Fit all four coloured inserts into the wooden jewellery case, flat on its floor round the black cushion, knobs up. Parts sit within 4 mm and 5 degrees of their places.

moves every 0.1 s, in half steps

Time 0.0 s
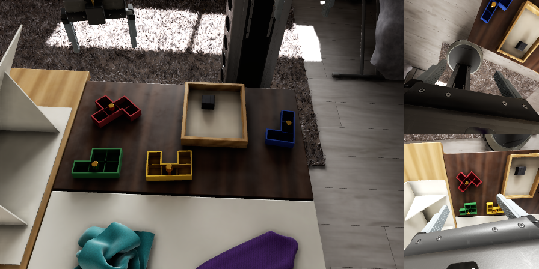C552 R448630410501600499598499518110e414535464 L560631446500600500401500485110e610531435

R499500505500500500460 L503502505
R489498513496500500460 L495500515500502500500
R487506524490498499460 L493500530500506500500
R481512538482496502460 L490500548500512500500
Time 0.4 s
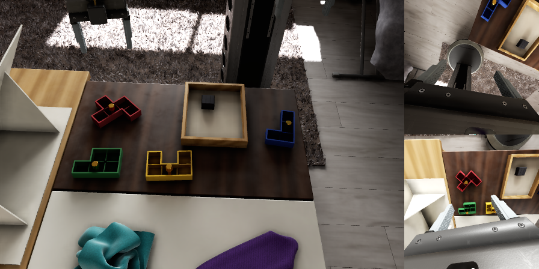C552 R448631411501600495598500520078e412538467 L560631449499600500401500487110e609531435

R476512538473494502460e474534530 L489500558499516498500
R477502528466492502465e476530541 L490500553499514498500
R478506525469490503500e487514532 L492502537500508500500
R472538550484488505500e489520521 L494502525500504500500
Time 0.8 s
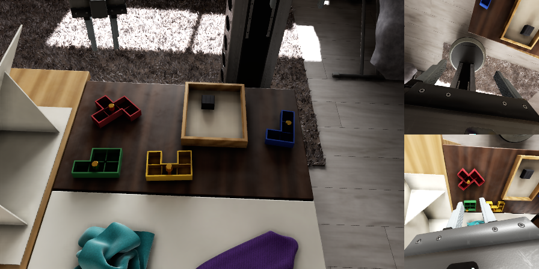C552 R445637418501598479596505526036e404549479 L558631457500600500400500495110e603531436

R474542535486484504500e488536512 L499502517500504500500
R471548499488476507500e487576482
R474560473494470509500e484636451 L498500508
R489550462496474505500e485668441
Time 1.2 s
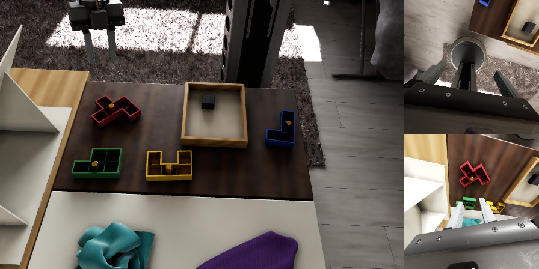C552 R443644413501596471591511540036e402554483 L559631459500600500400500497110e602530437

R489532474499484503500
R490516483499490503500e498658450
R498512485500490500500e504650449
R506508475496490498500e511634442
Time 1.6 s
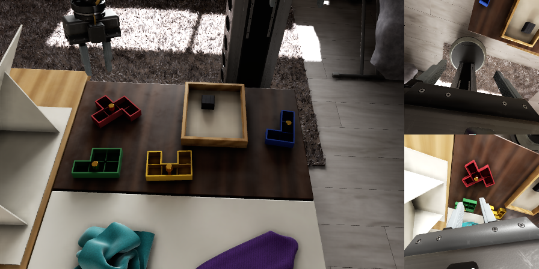C552 R441647409501596474587512548036e401567479 L558631458500600500400500497110e602530436

R505510469497490499500e518612430
R497516472502488503500e523586423
R497516464503484505500e530570411
R497516457506480506500e533554405
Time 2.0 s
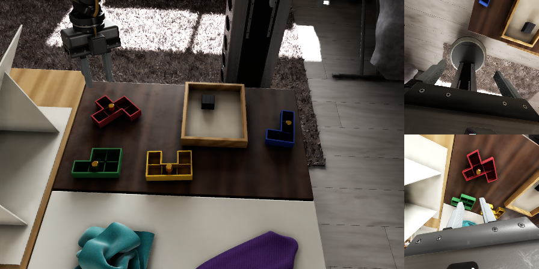C552 R442650401502597476581512557036e402577473 L558631458500600500400500497110e602530437

R496518451507478507500e540542396
R496520439510474508500e548528384
R496524428511470507500e561520369
R495524419514466508500e573512362
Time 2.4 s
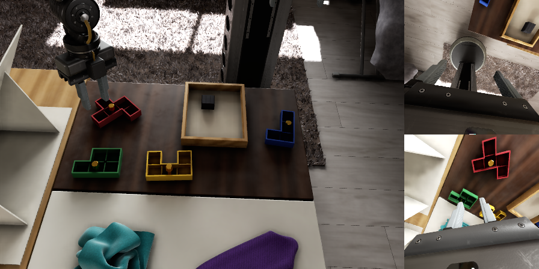C552 R441654388502599485568510573036e407580459 L558631458500600500400500497110e602530437

R497528418516466507500e586504356
R499536418518466506500e600496357
R501546425516468504500e613494356
R499556437514470503500e618500371
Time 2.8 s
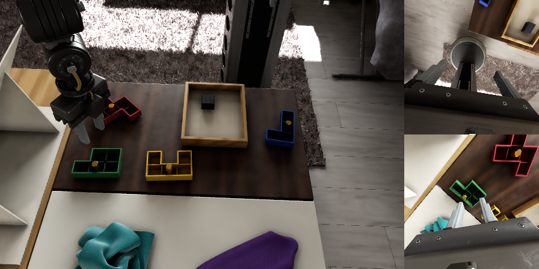C552 R441662372501600498549501587036e420579439 L558631458500600500400500497110e602530437

R499562456508476502500e610508388
R499558479503482501500e587514421
R500544496500488500500e571514440
R499530505
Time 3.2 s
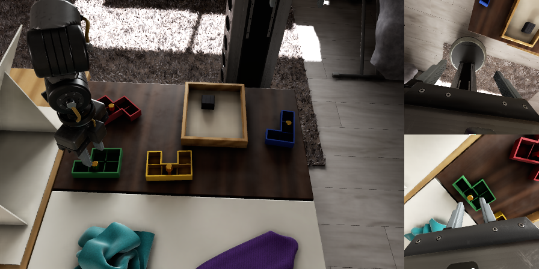C552 R441672367501600501538499593036e429579429 L558631458500600500400500497110e602530437

R501516509
R501510509
hold
hold
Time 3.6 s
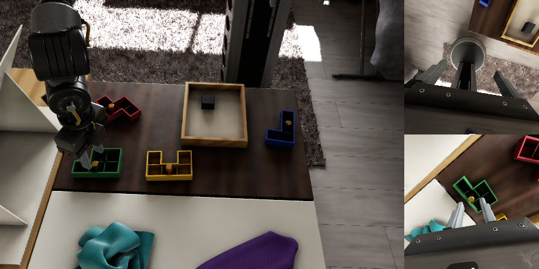C552 R440673366501600500538499592036e430579428 L558631458500600500400500497110e602530437

hold
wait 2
R507502512
R508502514 L496502509
hold
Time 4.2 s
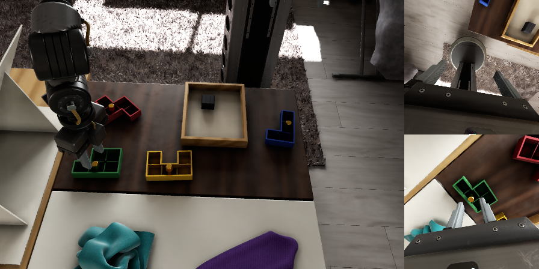C552 R440673366500600500539499592036e430579428 L558631459500600500400500497110e602530437

L497500511
L498500508
hold
hold
R505514511
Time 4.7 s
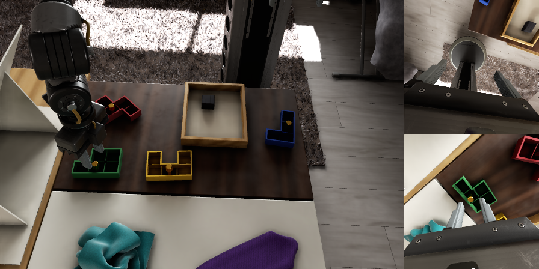C552 R441673366501600500539499592036e430579429 L558631459500600500400500497110e601530437

R504524510
R504532510
R505532509
R505528511
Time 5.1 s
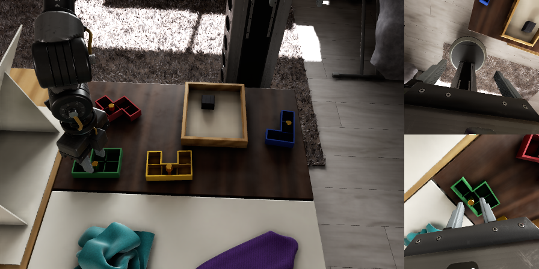C552 R440678366501600501538499592036e431582428 L558631459500600500400500497110e601530437

R505520511500498500464
hold
R507506512
hold
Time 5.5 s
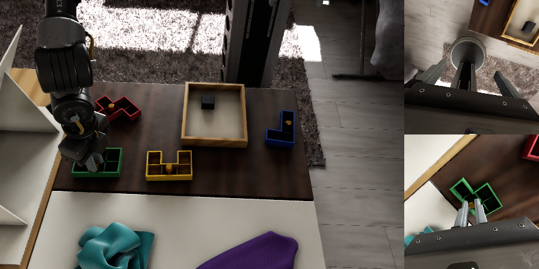C552 R440680366500600500538500592014e431583428 L558631459500600500400500497110e601530437

hold
R507504512
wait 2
R507486512
R510464513
R519438519500496500500
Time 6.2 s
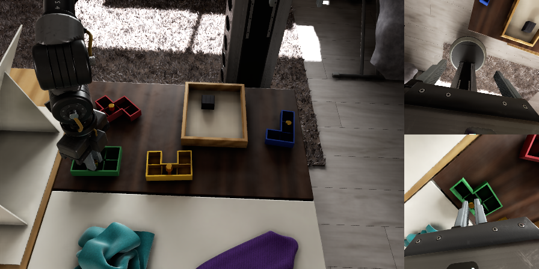C552 R440677366500600500539500592013e430582428 L558631459500600500400500497110e601530437

R534428529500490500500
R558436542502478499500e525462475
R579454552503466501500e533456470
R590476560503458501500e537466465
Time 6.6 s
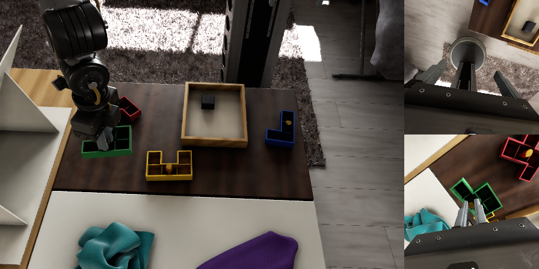C552 R450665372500600499526501597013e426573432 L558631459500600500400500497110e601530437

R590492562503456501500e538482463
R592502563502450499500
R592502563502448499500
R594504565502444499500
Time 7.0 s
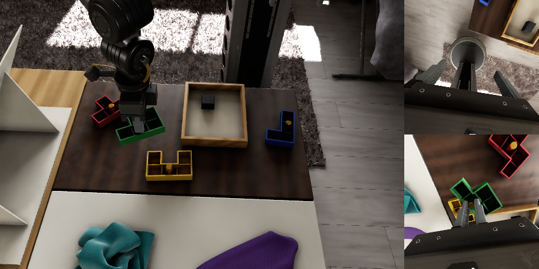C552 R468664384500600500493500600013e427570430 L558631459500600500400500497110e601530437

R594502565500442500500
R592500563500442500500
R595500564502442499500e570498443
R595502564503444501500
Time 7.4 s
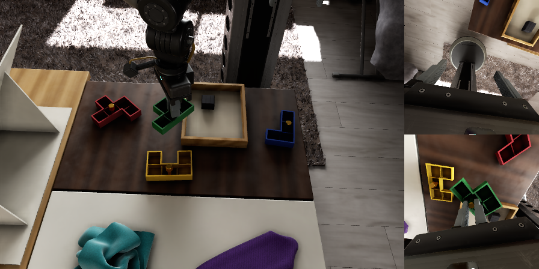C552 R486664396500600500455500589013e434570425 L558631459500600500400500497110e601530437

R594502565501444502500
R592502563500446500500
R594502565502448499500
R594504565502452499500
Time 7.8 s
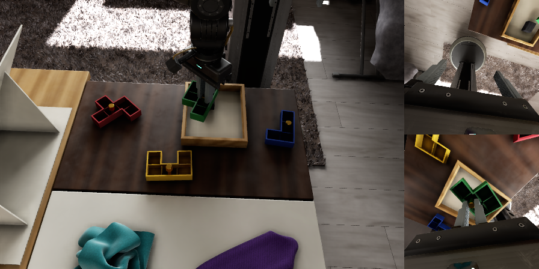C552 R505664408500600500425500566013e449570415 L558631459500600500400500497110e601530437

R590508562501458502500e606510451
R580518554500466500500e601514462
R565526545500474500500e581526471
R541532533500484500500
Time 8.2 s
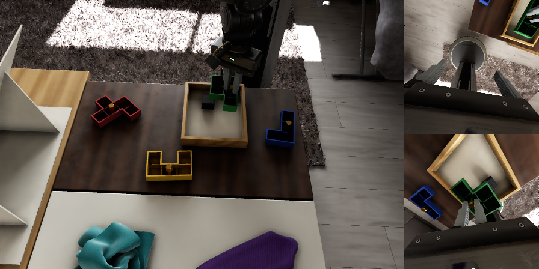C552 R521667418500600500411500546013e467572407 L558631459500600500400500497110e601530437

R521530520
R506522510
R501512506500500500500
hold
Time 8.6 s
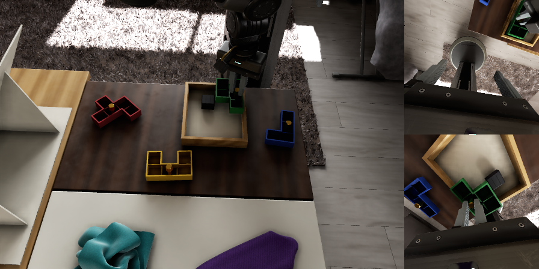C552 R523671420500600501410500543013e471576406 L558631459500600500400500497110e601530437

hold
hold
R500502504
hold
R499504505
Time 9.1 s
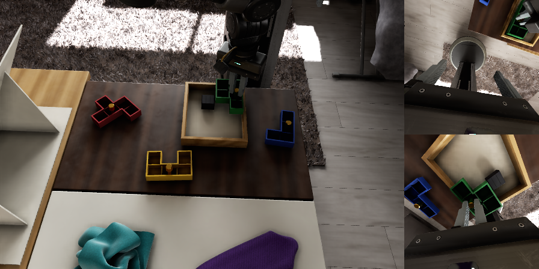C552 R523671420500600501410500543013e471577406 L558631459500600500400500497110e601530437

R499506505
R498512508
R500516507
R499518505
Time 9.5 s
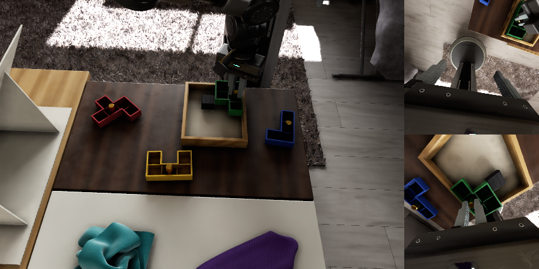C552 R523674420500600501410500543013e471578407 L558631459500600500400500497110e601530437

R500520504
R500522504
R500520504
R500514504
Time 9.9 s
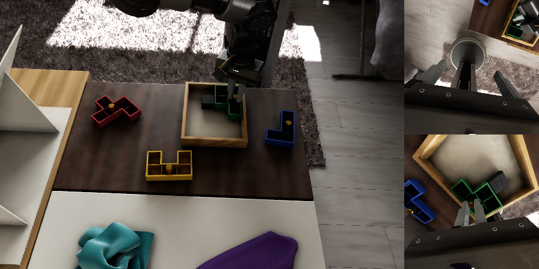C552 R523677420500600501410500543013e471582407 L558631459500600500400500497110e601530437

R501510506
R501508506500498500522
hold
hold
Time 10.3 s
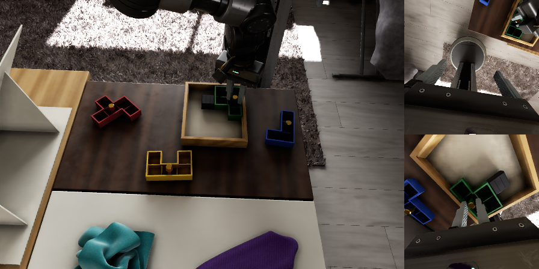C552 R523679420500600501409500542027e471583407 L558631459500600500400500497110e601530437

hold
hold
hold
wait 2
R504482502
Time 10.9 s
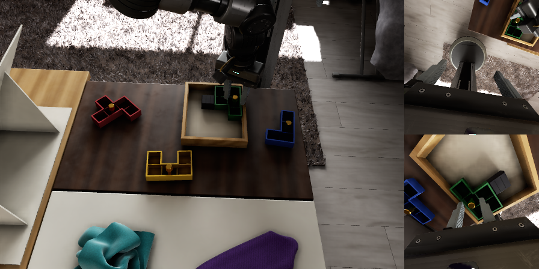C552 R523679420500600501409500542035e471583407 L558631459500600500400500497110e601530437

R509464499498498501500
R530450488498488501500
R551452476499478503500
R573466462501470502500e566466485
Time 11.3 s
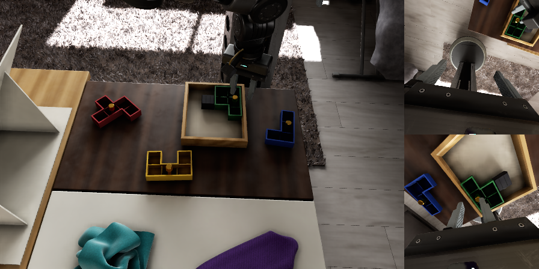C552 R528670417500600500406500535035e475576406 L558631459500600500400500497110e601530437

R589482455501462502500
R594496450498458501500
R592502451498458501500
R580512458498466501500
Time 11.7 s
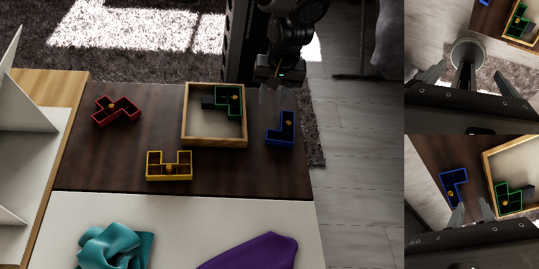C552 R546668407499600500400499509035e492572404 L558631459500600500400500497110e601530437

R566520466499474498500
R542528481499482498500
R524528490500488500500
R509520499498496501500
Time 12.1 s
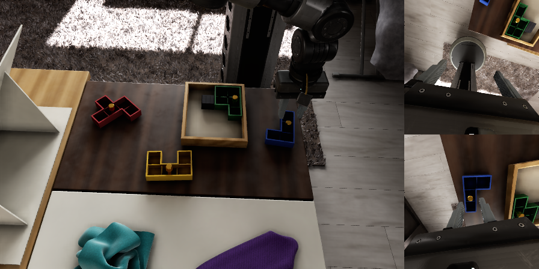C552 R556672401499600500400499494035e501575404 L558631459500600500400500497110e601530437

R502512503
hold
hold
hold
hold
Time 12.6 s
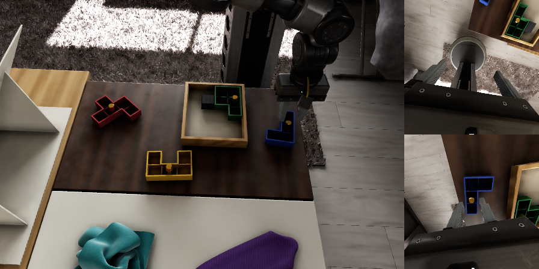C552 R557674401499600499400499494035e502576404 L558631459500600500400500497110e601530437

hold
R496502505
hold
hold
hold
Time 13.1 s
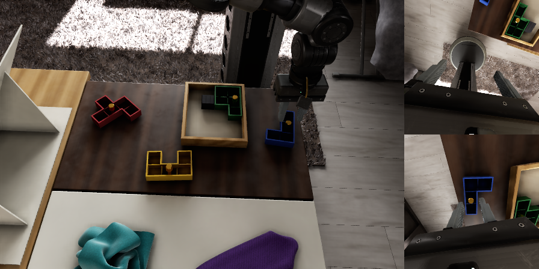C552 R556674401499600499400499494035e502576404 L558631459500600500400500497110e601530437

R499510505
R501520506
R501526506
R500526504
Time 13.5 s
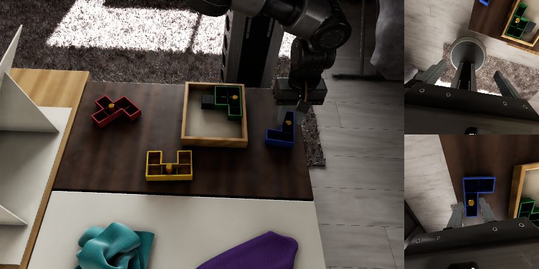C552 R556678401499600499400499494035e502578404 L558631459500600500400500497110e601530437

R500520504
R499516505500500500464
R499510505
hold
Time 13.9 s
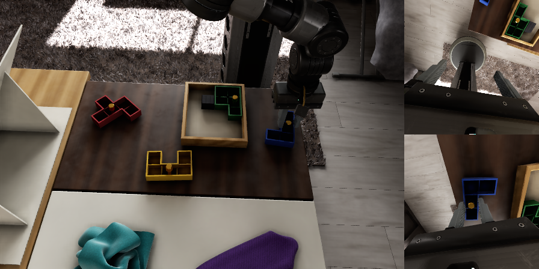C552 R556680401500600500400500494023e502581404 L558631459500600500400500497110e601530437

hold
hold
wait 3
R499482505
R494458506
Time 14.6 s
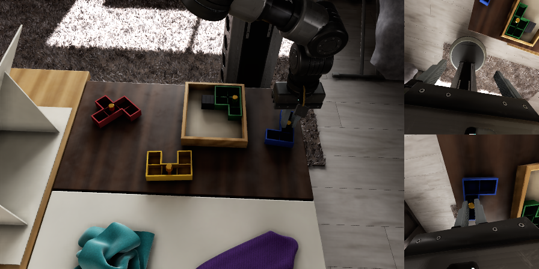C552 R556679401500600499400500494013e502580404 L558631459500600500400500497110e601530437

R480434503500508500500
R461426501501522502500e465452496
R432436497501546502500e441462499
R411456493501568502500e424468502
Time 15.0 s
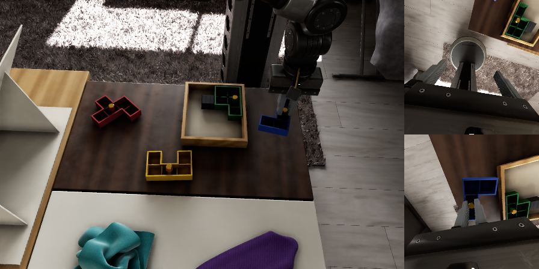C552 R549666400500600499400500509013e493570404 L558631459500600500400500497110e602531437

R401480492500580500500e422478506
R403494491500584500500e421494509
R410498494500584500500e425510511
R410502494501586502500e428516513
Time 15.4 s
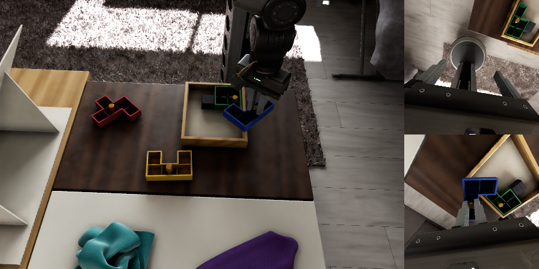C552 R530663397500600500421500561013e474567406 L558631459500600500400500497110e601530437

R409502493501584502500
R403508491501584502500
R409518493501572502500
R422528496499556503500
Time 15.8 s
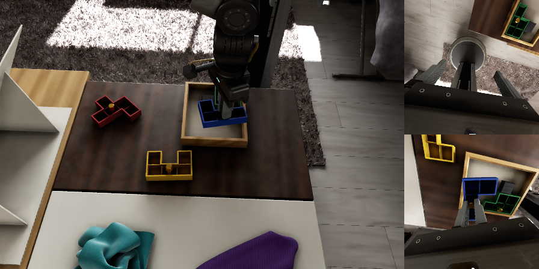C552 R512664395500600501466499594013e457569411 L558631459500600500400500497110e601530437

R450532498498534501500
R472530501498516501500
R490522504
R498512504
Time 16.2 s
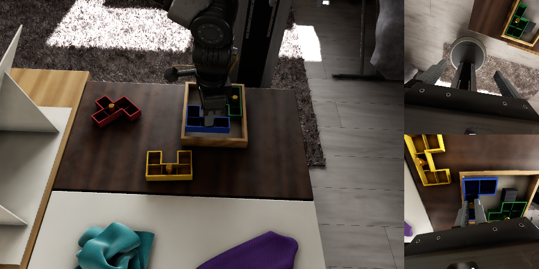C552 R505670394499600500481500598013e451574414 L558631459500600500400500497110e601530437

R500506504
hold
hold
hold
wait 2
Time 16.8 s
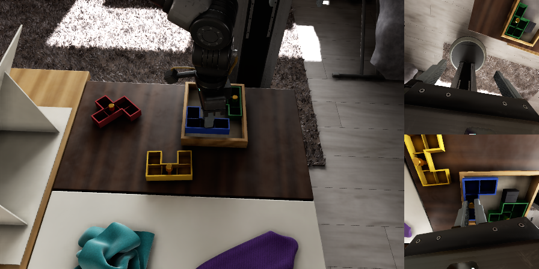C552 R505671393499600500480500598013e451574414 L558631459500600500400500497110e601530437

R503500505
hold
hold
hold
R499504505500502500500
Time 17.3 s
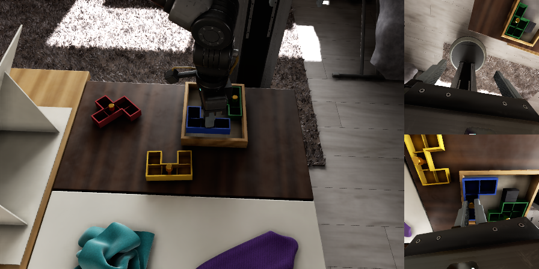C552 R505671394499600500480500598013e451574413 L558631459500600500400500497110e601530437

R497510507
R497516507
R498520504
R499522503
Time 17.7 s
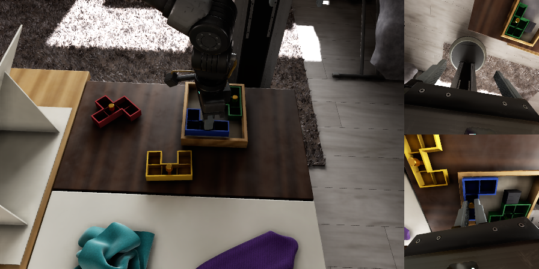C552 R504674394500600500481500598013e451576414 L558631459500600500400500497110e601530437

R500522504
R501520506
R500518504
R500514504
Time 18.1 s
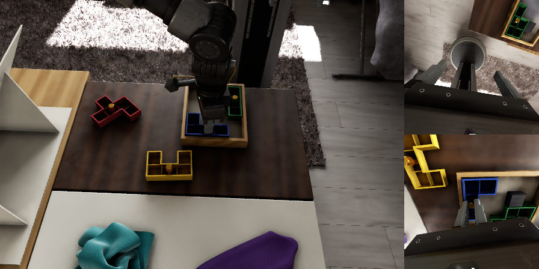C552 R505678394500600500481500598013e452579413 L558631459500600500400500497110e601530437

R499510505501500502522
hold
R500502504
hold
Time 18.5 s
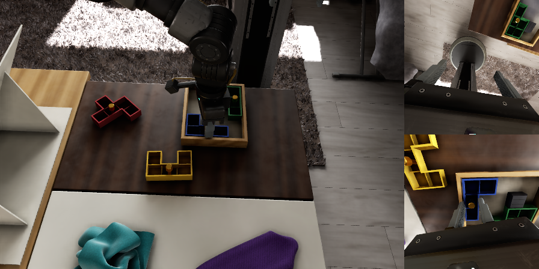C552 R505678394499600501481499598035e452579413 L558631459500600500400500497110e601530437

hold
hold
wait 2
R497484502
R492466495500498500500e517480490
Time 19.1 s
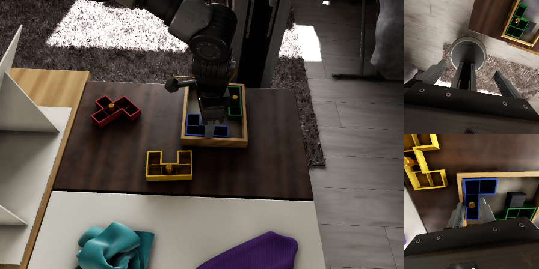C552 R504676393499600500481499598035e452579413 L558631459500600500400500497110e601530437

R480454479500490500500e512468493
R468454463500478500500e509466495
R451462443500468500500
R440482433500462500500
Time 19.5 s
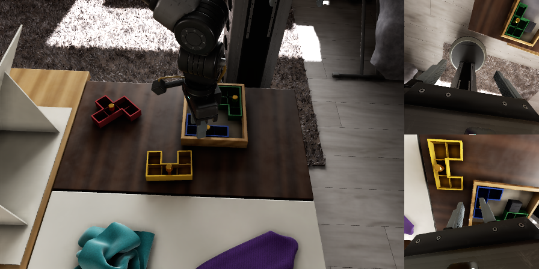C552 R497668384499600500466499594035e449571415 L558631459500600500400500497110e601530437

R436494426500458500500
R436504426500458500500
R444512438500464500500
R455520450497472499500
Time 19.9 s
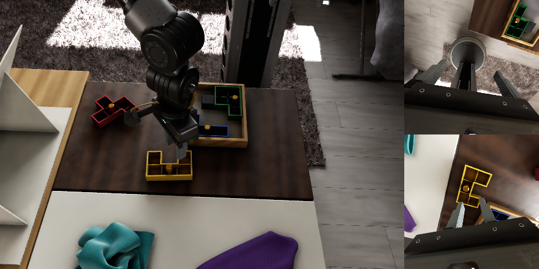C552 R486669370500600501442500582035e447570416 L558631459500600500400500497110e601530437

R470526469498482501500
R482526485498490501500
R493520500
R498512504
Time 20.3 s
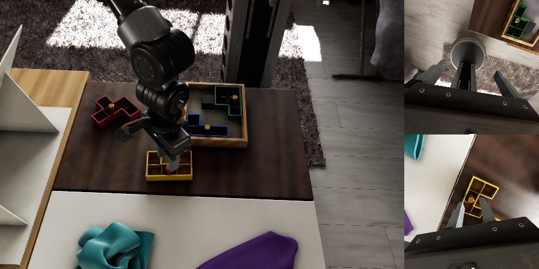C552 R482674366500600500437500577035e448572415 L558631459500600500400500497110e601530437

hold
hold
hold
R500510507
R500520507
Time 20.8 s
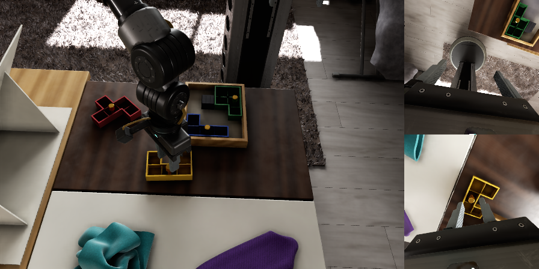C552 R482674366500600499437501578035e449573415 L558631459500600500400500497110e601530437

R500528507
R500528507
R500522507
R500516507501500502464
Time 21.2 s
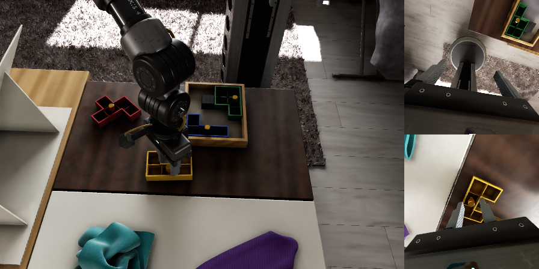C552 R483679366500600500437500578035e450576414 L558631459500600500400500497110e601530437

R499510505
hold
R499504505500500500500
hold
hold
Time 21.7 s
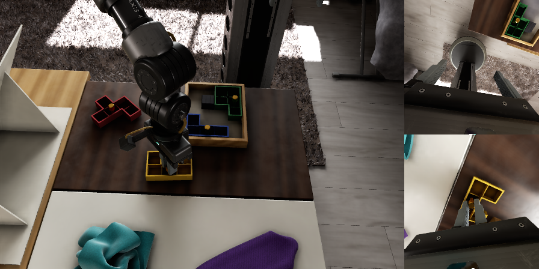C552 R483680366500600500437500578013e451577414 L558631459500600500400500497110e601530437

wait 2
R498484508
R500462512
R504436521500508500500e523468488
R508428540500518500500
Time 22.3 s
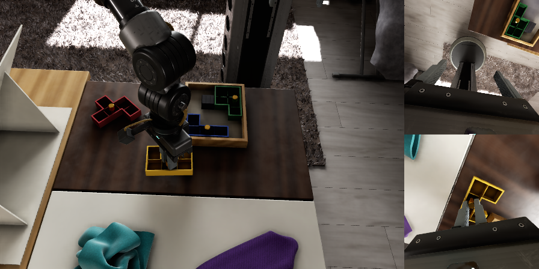C552 R483674367500600499438501578013e448572415 L558631459500600500400500497110e601531437

R514434564500542500500
R520454586503564501500
R521478595503576501500
R521494592502580499500
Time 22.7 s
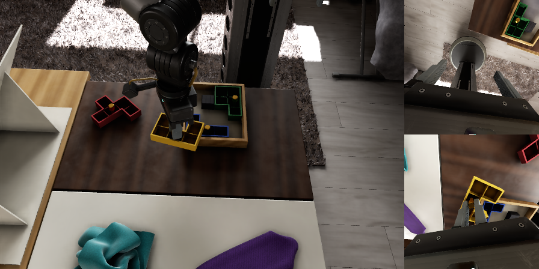C552 R487663381500600499471501596013e440568420 L558631459500600500400500497110e602531437

R521502588502582499500
R520504586502582499500e511516491 Le535512484
R520502586502580499500e517508490
R520502586502580499500e522498486
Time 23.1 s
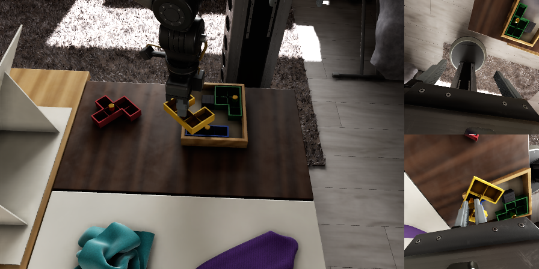C552 R490663397500600499526501597013e436570423 L558631459500600500400500497110e601530437

R522504590503582501500e526502482
R523508591503578501500e525506480
R521518588502570499500
R518528576500556500500
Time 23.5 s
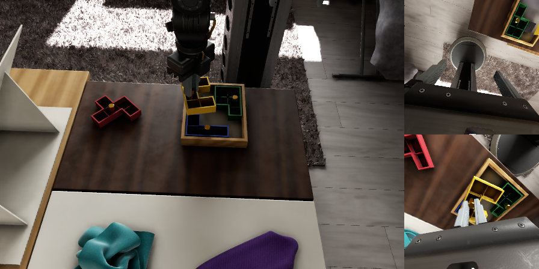C552 R494665414500600500571500570013e438571422 L558631459500600500400500497110e601530437

R512532551500534500500
R507532531501516502500
R503524512
R501514506500502500500
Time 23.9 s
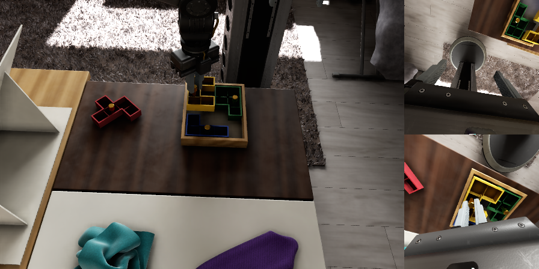C552 R496671421500600500581500558013e441576420 L558631459500600500400500497110e601530437

hold
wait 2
R500502504
hold
hold
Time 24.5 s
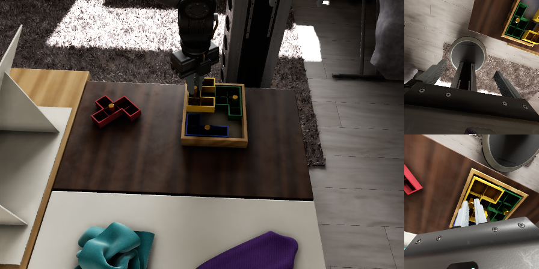C552 R496671420500600500582500558013e440576420 L558631459500600500400500497110e601530437

R500504507
R500510507
R501516506
R500518504
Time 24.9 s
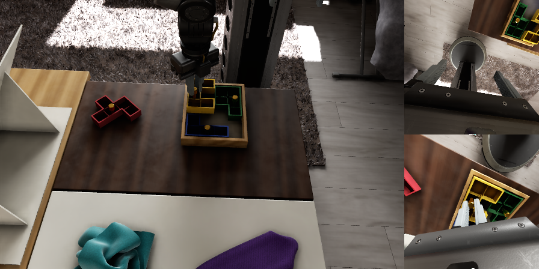C552 R496673421500600500582500558013e440578420 L558631459500600500400500497110e601530437

R500520504500498500500
R500522504
R500522504
R500518504
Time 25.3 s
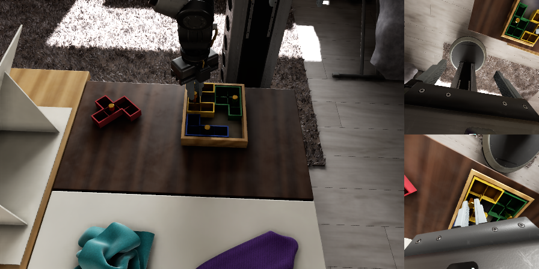C552 R496677421501600500581499558013e440581420 L558631459500600500400500497110e601530437

R500514504
R500510504499500503522
hold
hold
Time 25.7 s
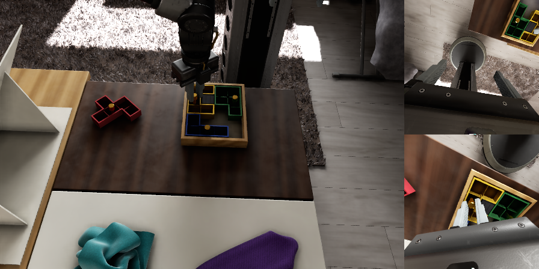C552 R496678421500600500581500558025e441582420 L558631459500600500400500497110e601530437

R500504504500500500500
R500502504
hold
hold
hold
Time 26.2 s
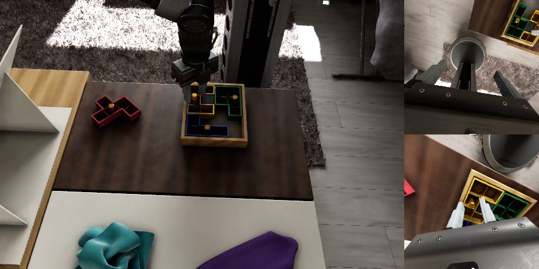C552 R496678421500600500581500558035e441582420 L558631459500600500400500497110e601530437

R495482503
R487462501500496500500
R461450498498488501500e471458518
R433454494498480501500e450454537
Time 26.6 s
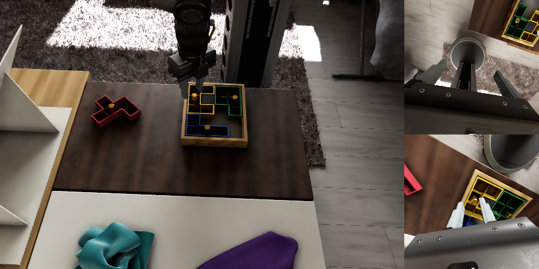C552 R493672420500600500579500561035e437577422 L558631459500600500400500497110e601530437

R407468489500472500500e428470558
R390484485500466500500e424486572
R380496484501460502500 L496500505
R382500483501460502500
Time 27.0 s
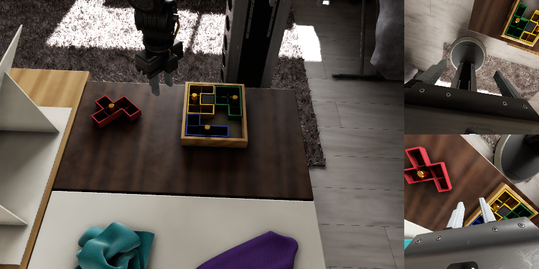C552 R473668417500600500564500577035e419573440 L558631459500600500400500497110e601530437

R385502484499460503500
R385504484498462501500
R398512487498468501500
R416520488498474501500
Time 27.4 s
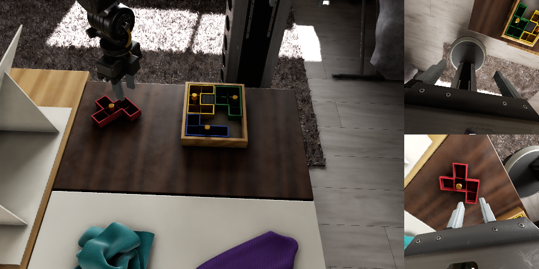C552 R451668413500600500543500590035e408574457 L558631459500600500400500497110e601530437

R444526492499482503500
R467526497501490502500
R487520501500494500500
R497512502
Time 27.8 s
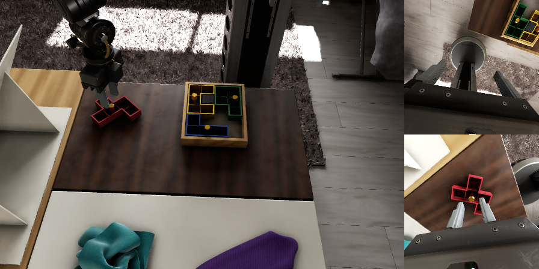C552 R442673411500600500534500594035e407575460 L558631459500600500400500497110e601530437

hold
hold
hold
hold
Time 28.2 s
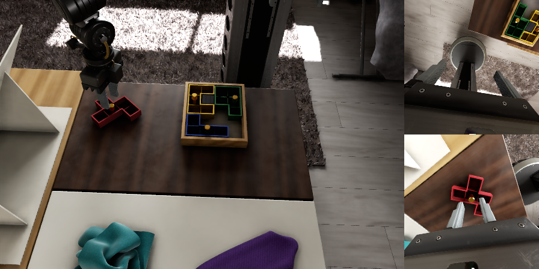C552 R442674411500600500534500594035e407576460 L558631459500600500400500497110e601530437

R499510503
R498520504
R499528505
R499528505e528504443
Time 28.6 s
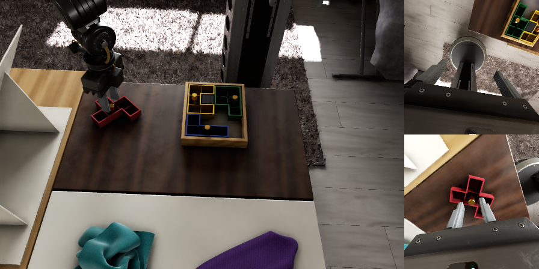C552 R442678411500600500534500594035e407577459 L558631459500600500400500497110e601530437

R498524504
R498514501498500501464
R499508503
R500506504
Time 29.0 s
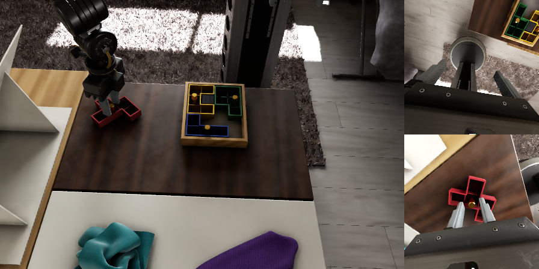C552 R442680411500600499534501594027e408577457 L558631459500600500400500497110e601530437

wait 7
R498502504
hold
hold
R498482504
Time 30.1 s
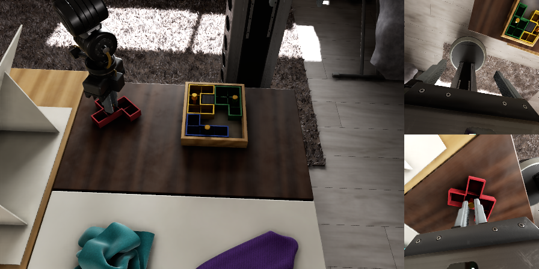C552 R442680411500600499534501594013e408577457 L558631459500600500400500497110e601530437

R502458503
R519434500500504500500
R541424498500510500500
R570436495501518502500
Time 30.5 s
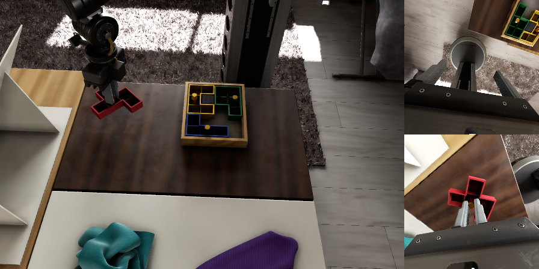C552 R446670411500600499537501593013e407574459 L558631459500600500400500497110e601530437

R597456490503528501500
R612480488503534501500e578482375 Le537514484
R617494487500540500500e589484373
R619500488500542500500
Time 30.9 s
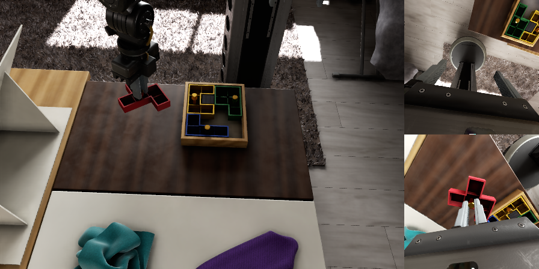C552 R466663408499600499556501583013e417570442 L558631459500600500400500497110e601531437

R619500491500544500500
R621500491500544500500
R620502490500544500500
R619504488500542500500
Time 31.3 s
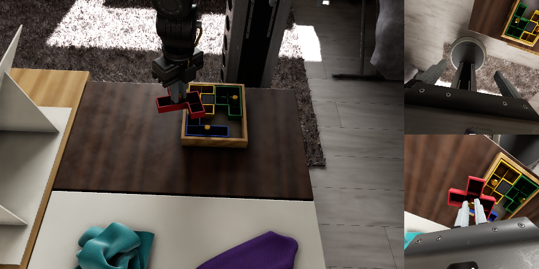C552 R489664405499600500578501563013e435570424 L558631459500600500400500497110e601531437

R618506489499540498500e621506421
R601516492499532498500
R581526495500524500500
R551532499500514500500
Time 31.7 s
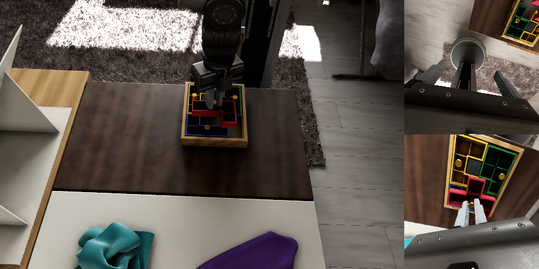C552 R510666403499600500590501544013e454572412 L558631459500600500400500497110e601531437

R527532502
R508522502
R502512503
R500504504
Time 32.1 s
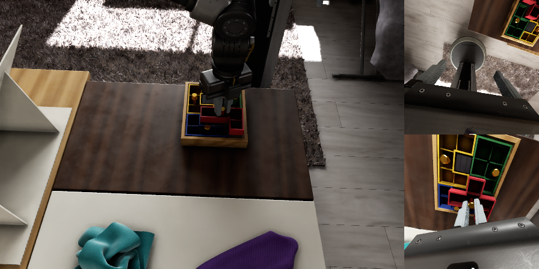C552 R514671402500600500591500541013e458576411 L558631459500600500400500497110e602531437

hold
hold
hold
hold
R500506504
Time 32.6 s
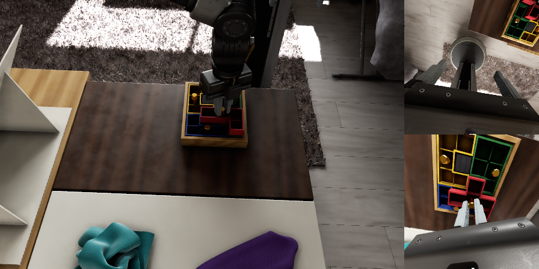C552 R514671402500600500591500541013e458576411 L558631459500600500400500497110e602531437

R503510505
R503516505
R500518504
R499520505
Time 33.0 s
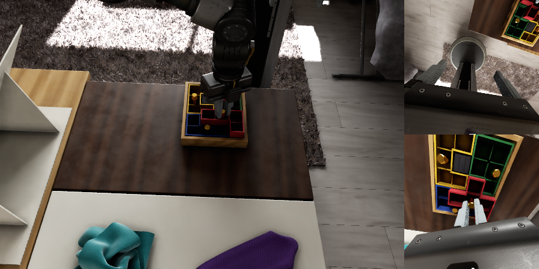C552 R514674402499600500591500541013e458578410 L558631459500600500400500497110e602531437

R499522505
R500522504
R500518504
R500512504
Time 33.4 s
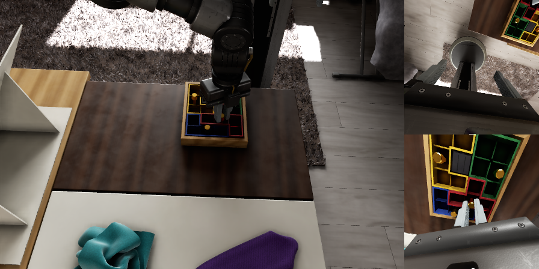C552 R514678402500600500591500541013e459581411 L558631459500600500400500497110e602531437

R500508504500500500522
R500506504
hold
hold
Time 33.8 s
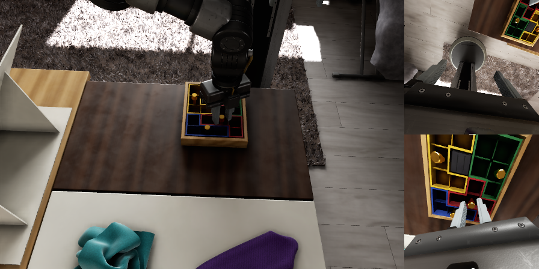C552 R514679402500600500591500541032e459582411 L558631459500600500400500497110e602531437

hold
hold
hold
hold
R499480505
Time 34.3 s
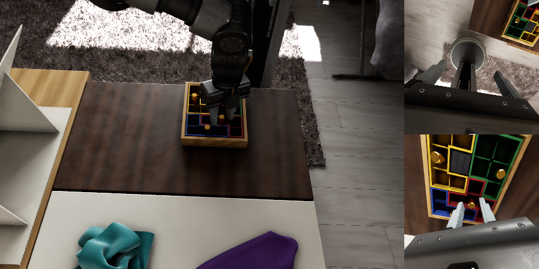C552 R514679402500600500591500541035e459582411 L558631459500600500400500497110e602531437

R496456505
R488430507
R476416510e490428504 Le536512485
R456408515e472414515
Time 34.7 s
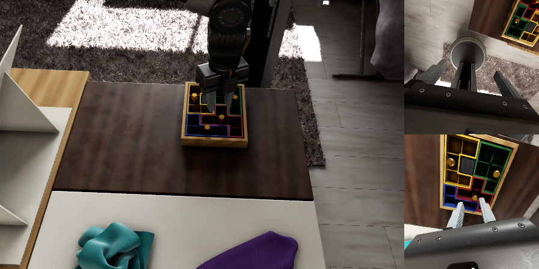C552 R510664403500600500591500541035e455573412 L558631459500600500400500497110e602531437

R436410518e454422528
R426430522e445442536
R430448519e455452534
R445466517e472470524
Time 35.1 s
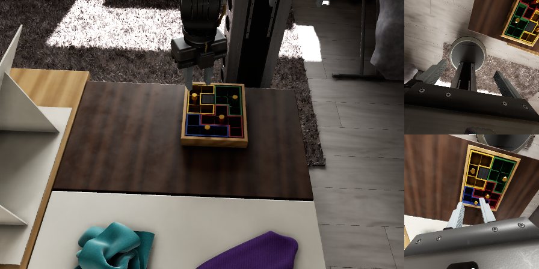C552 R497651406500600500591500541035e442558420 L558631459500600500400500497110e601531437

R463478513e488486512
R482490509
hold
hold
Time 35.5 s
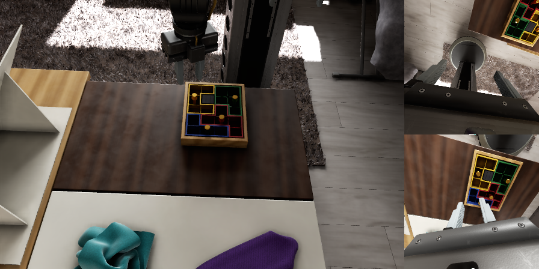C552 R493649407500600500591500541035e437555424 L558631459500600500400500497110e601531437

hold
hold
hold
hold
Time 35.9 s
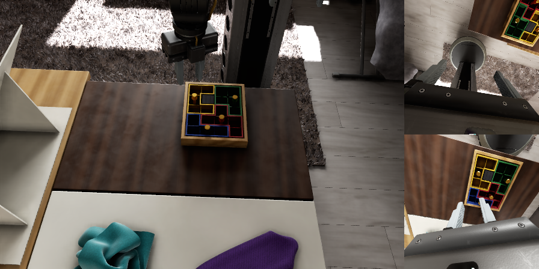C552 R493649407500600500591500541035e437555424 L558631459500600500400500497110e601531437

hold
hold
hold
hold
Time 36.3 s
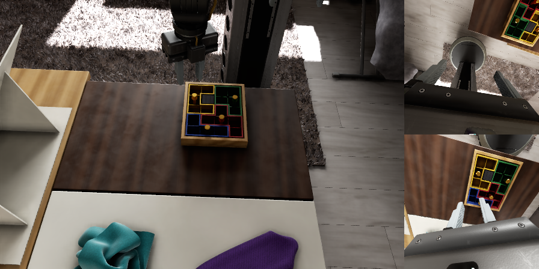C552 R493649407500600500591500541035e437555424 L558631459500600500400500497110e601531437

done
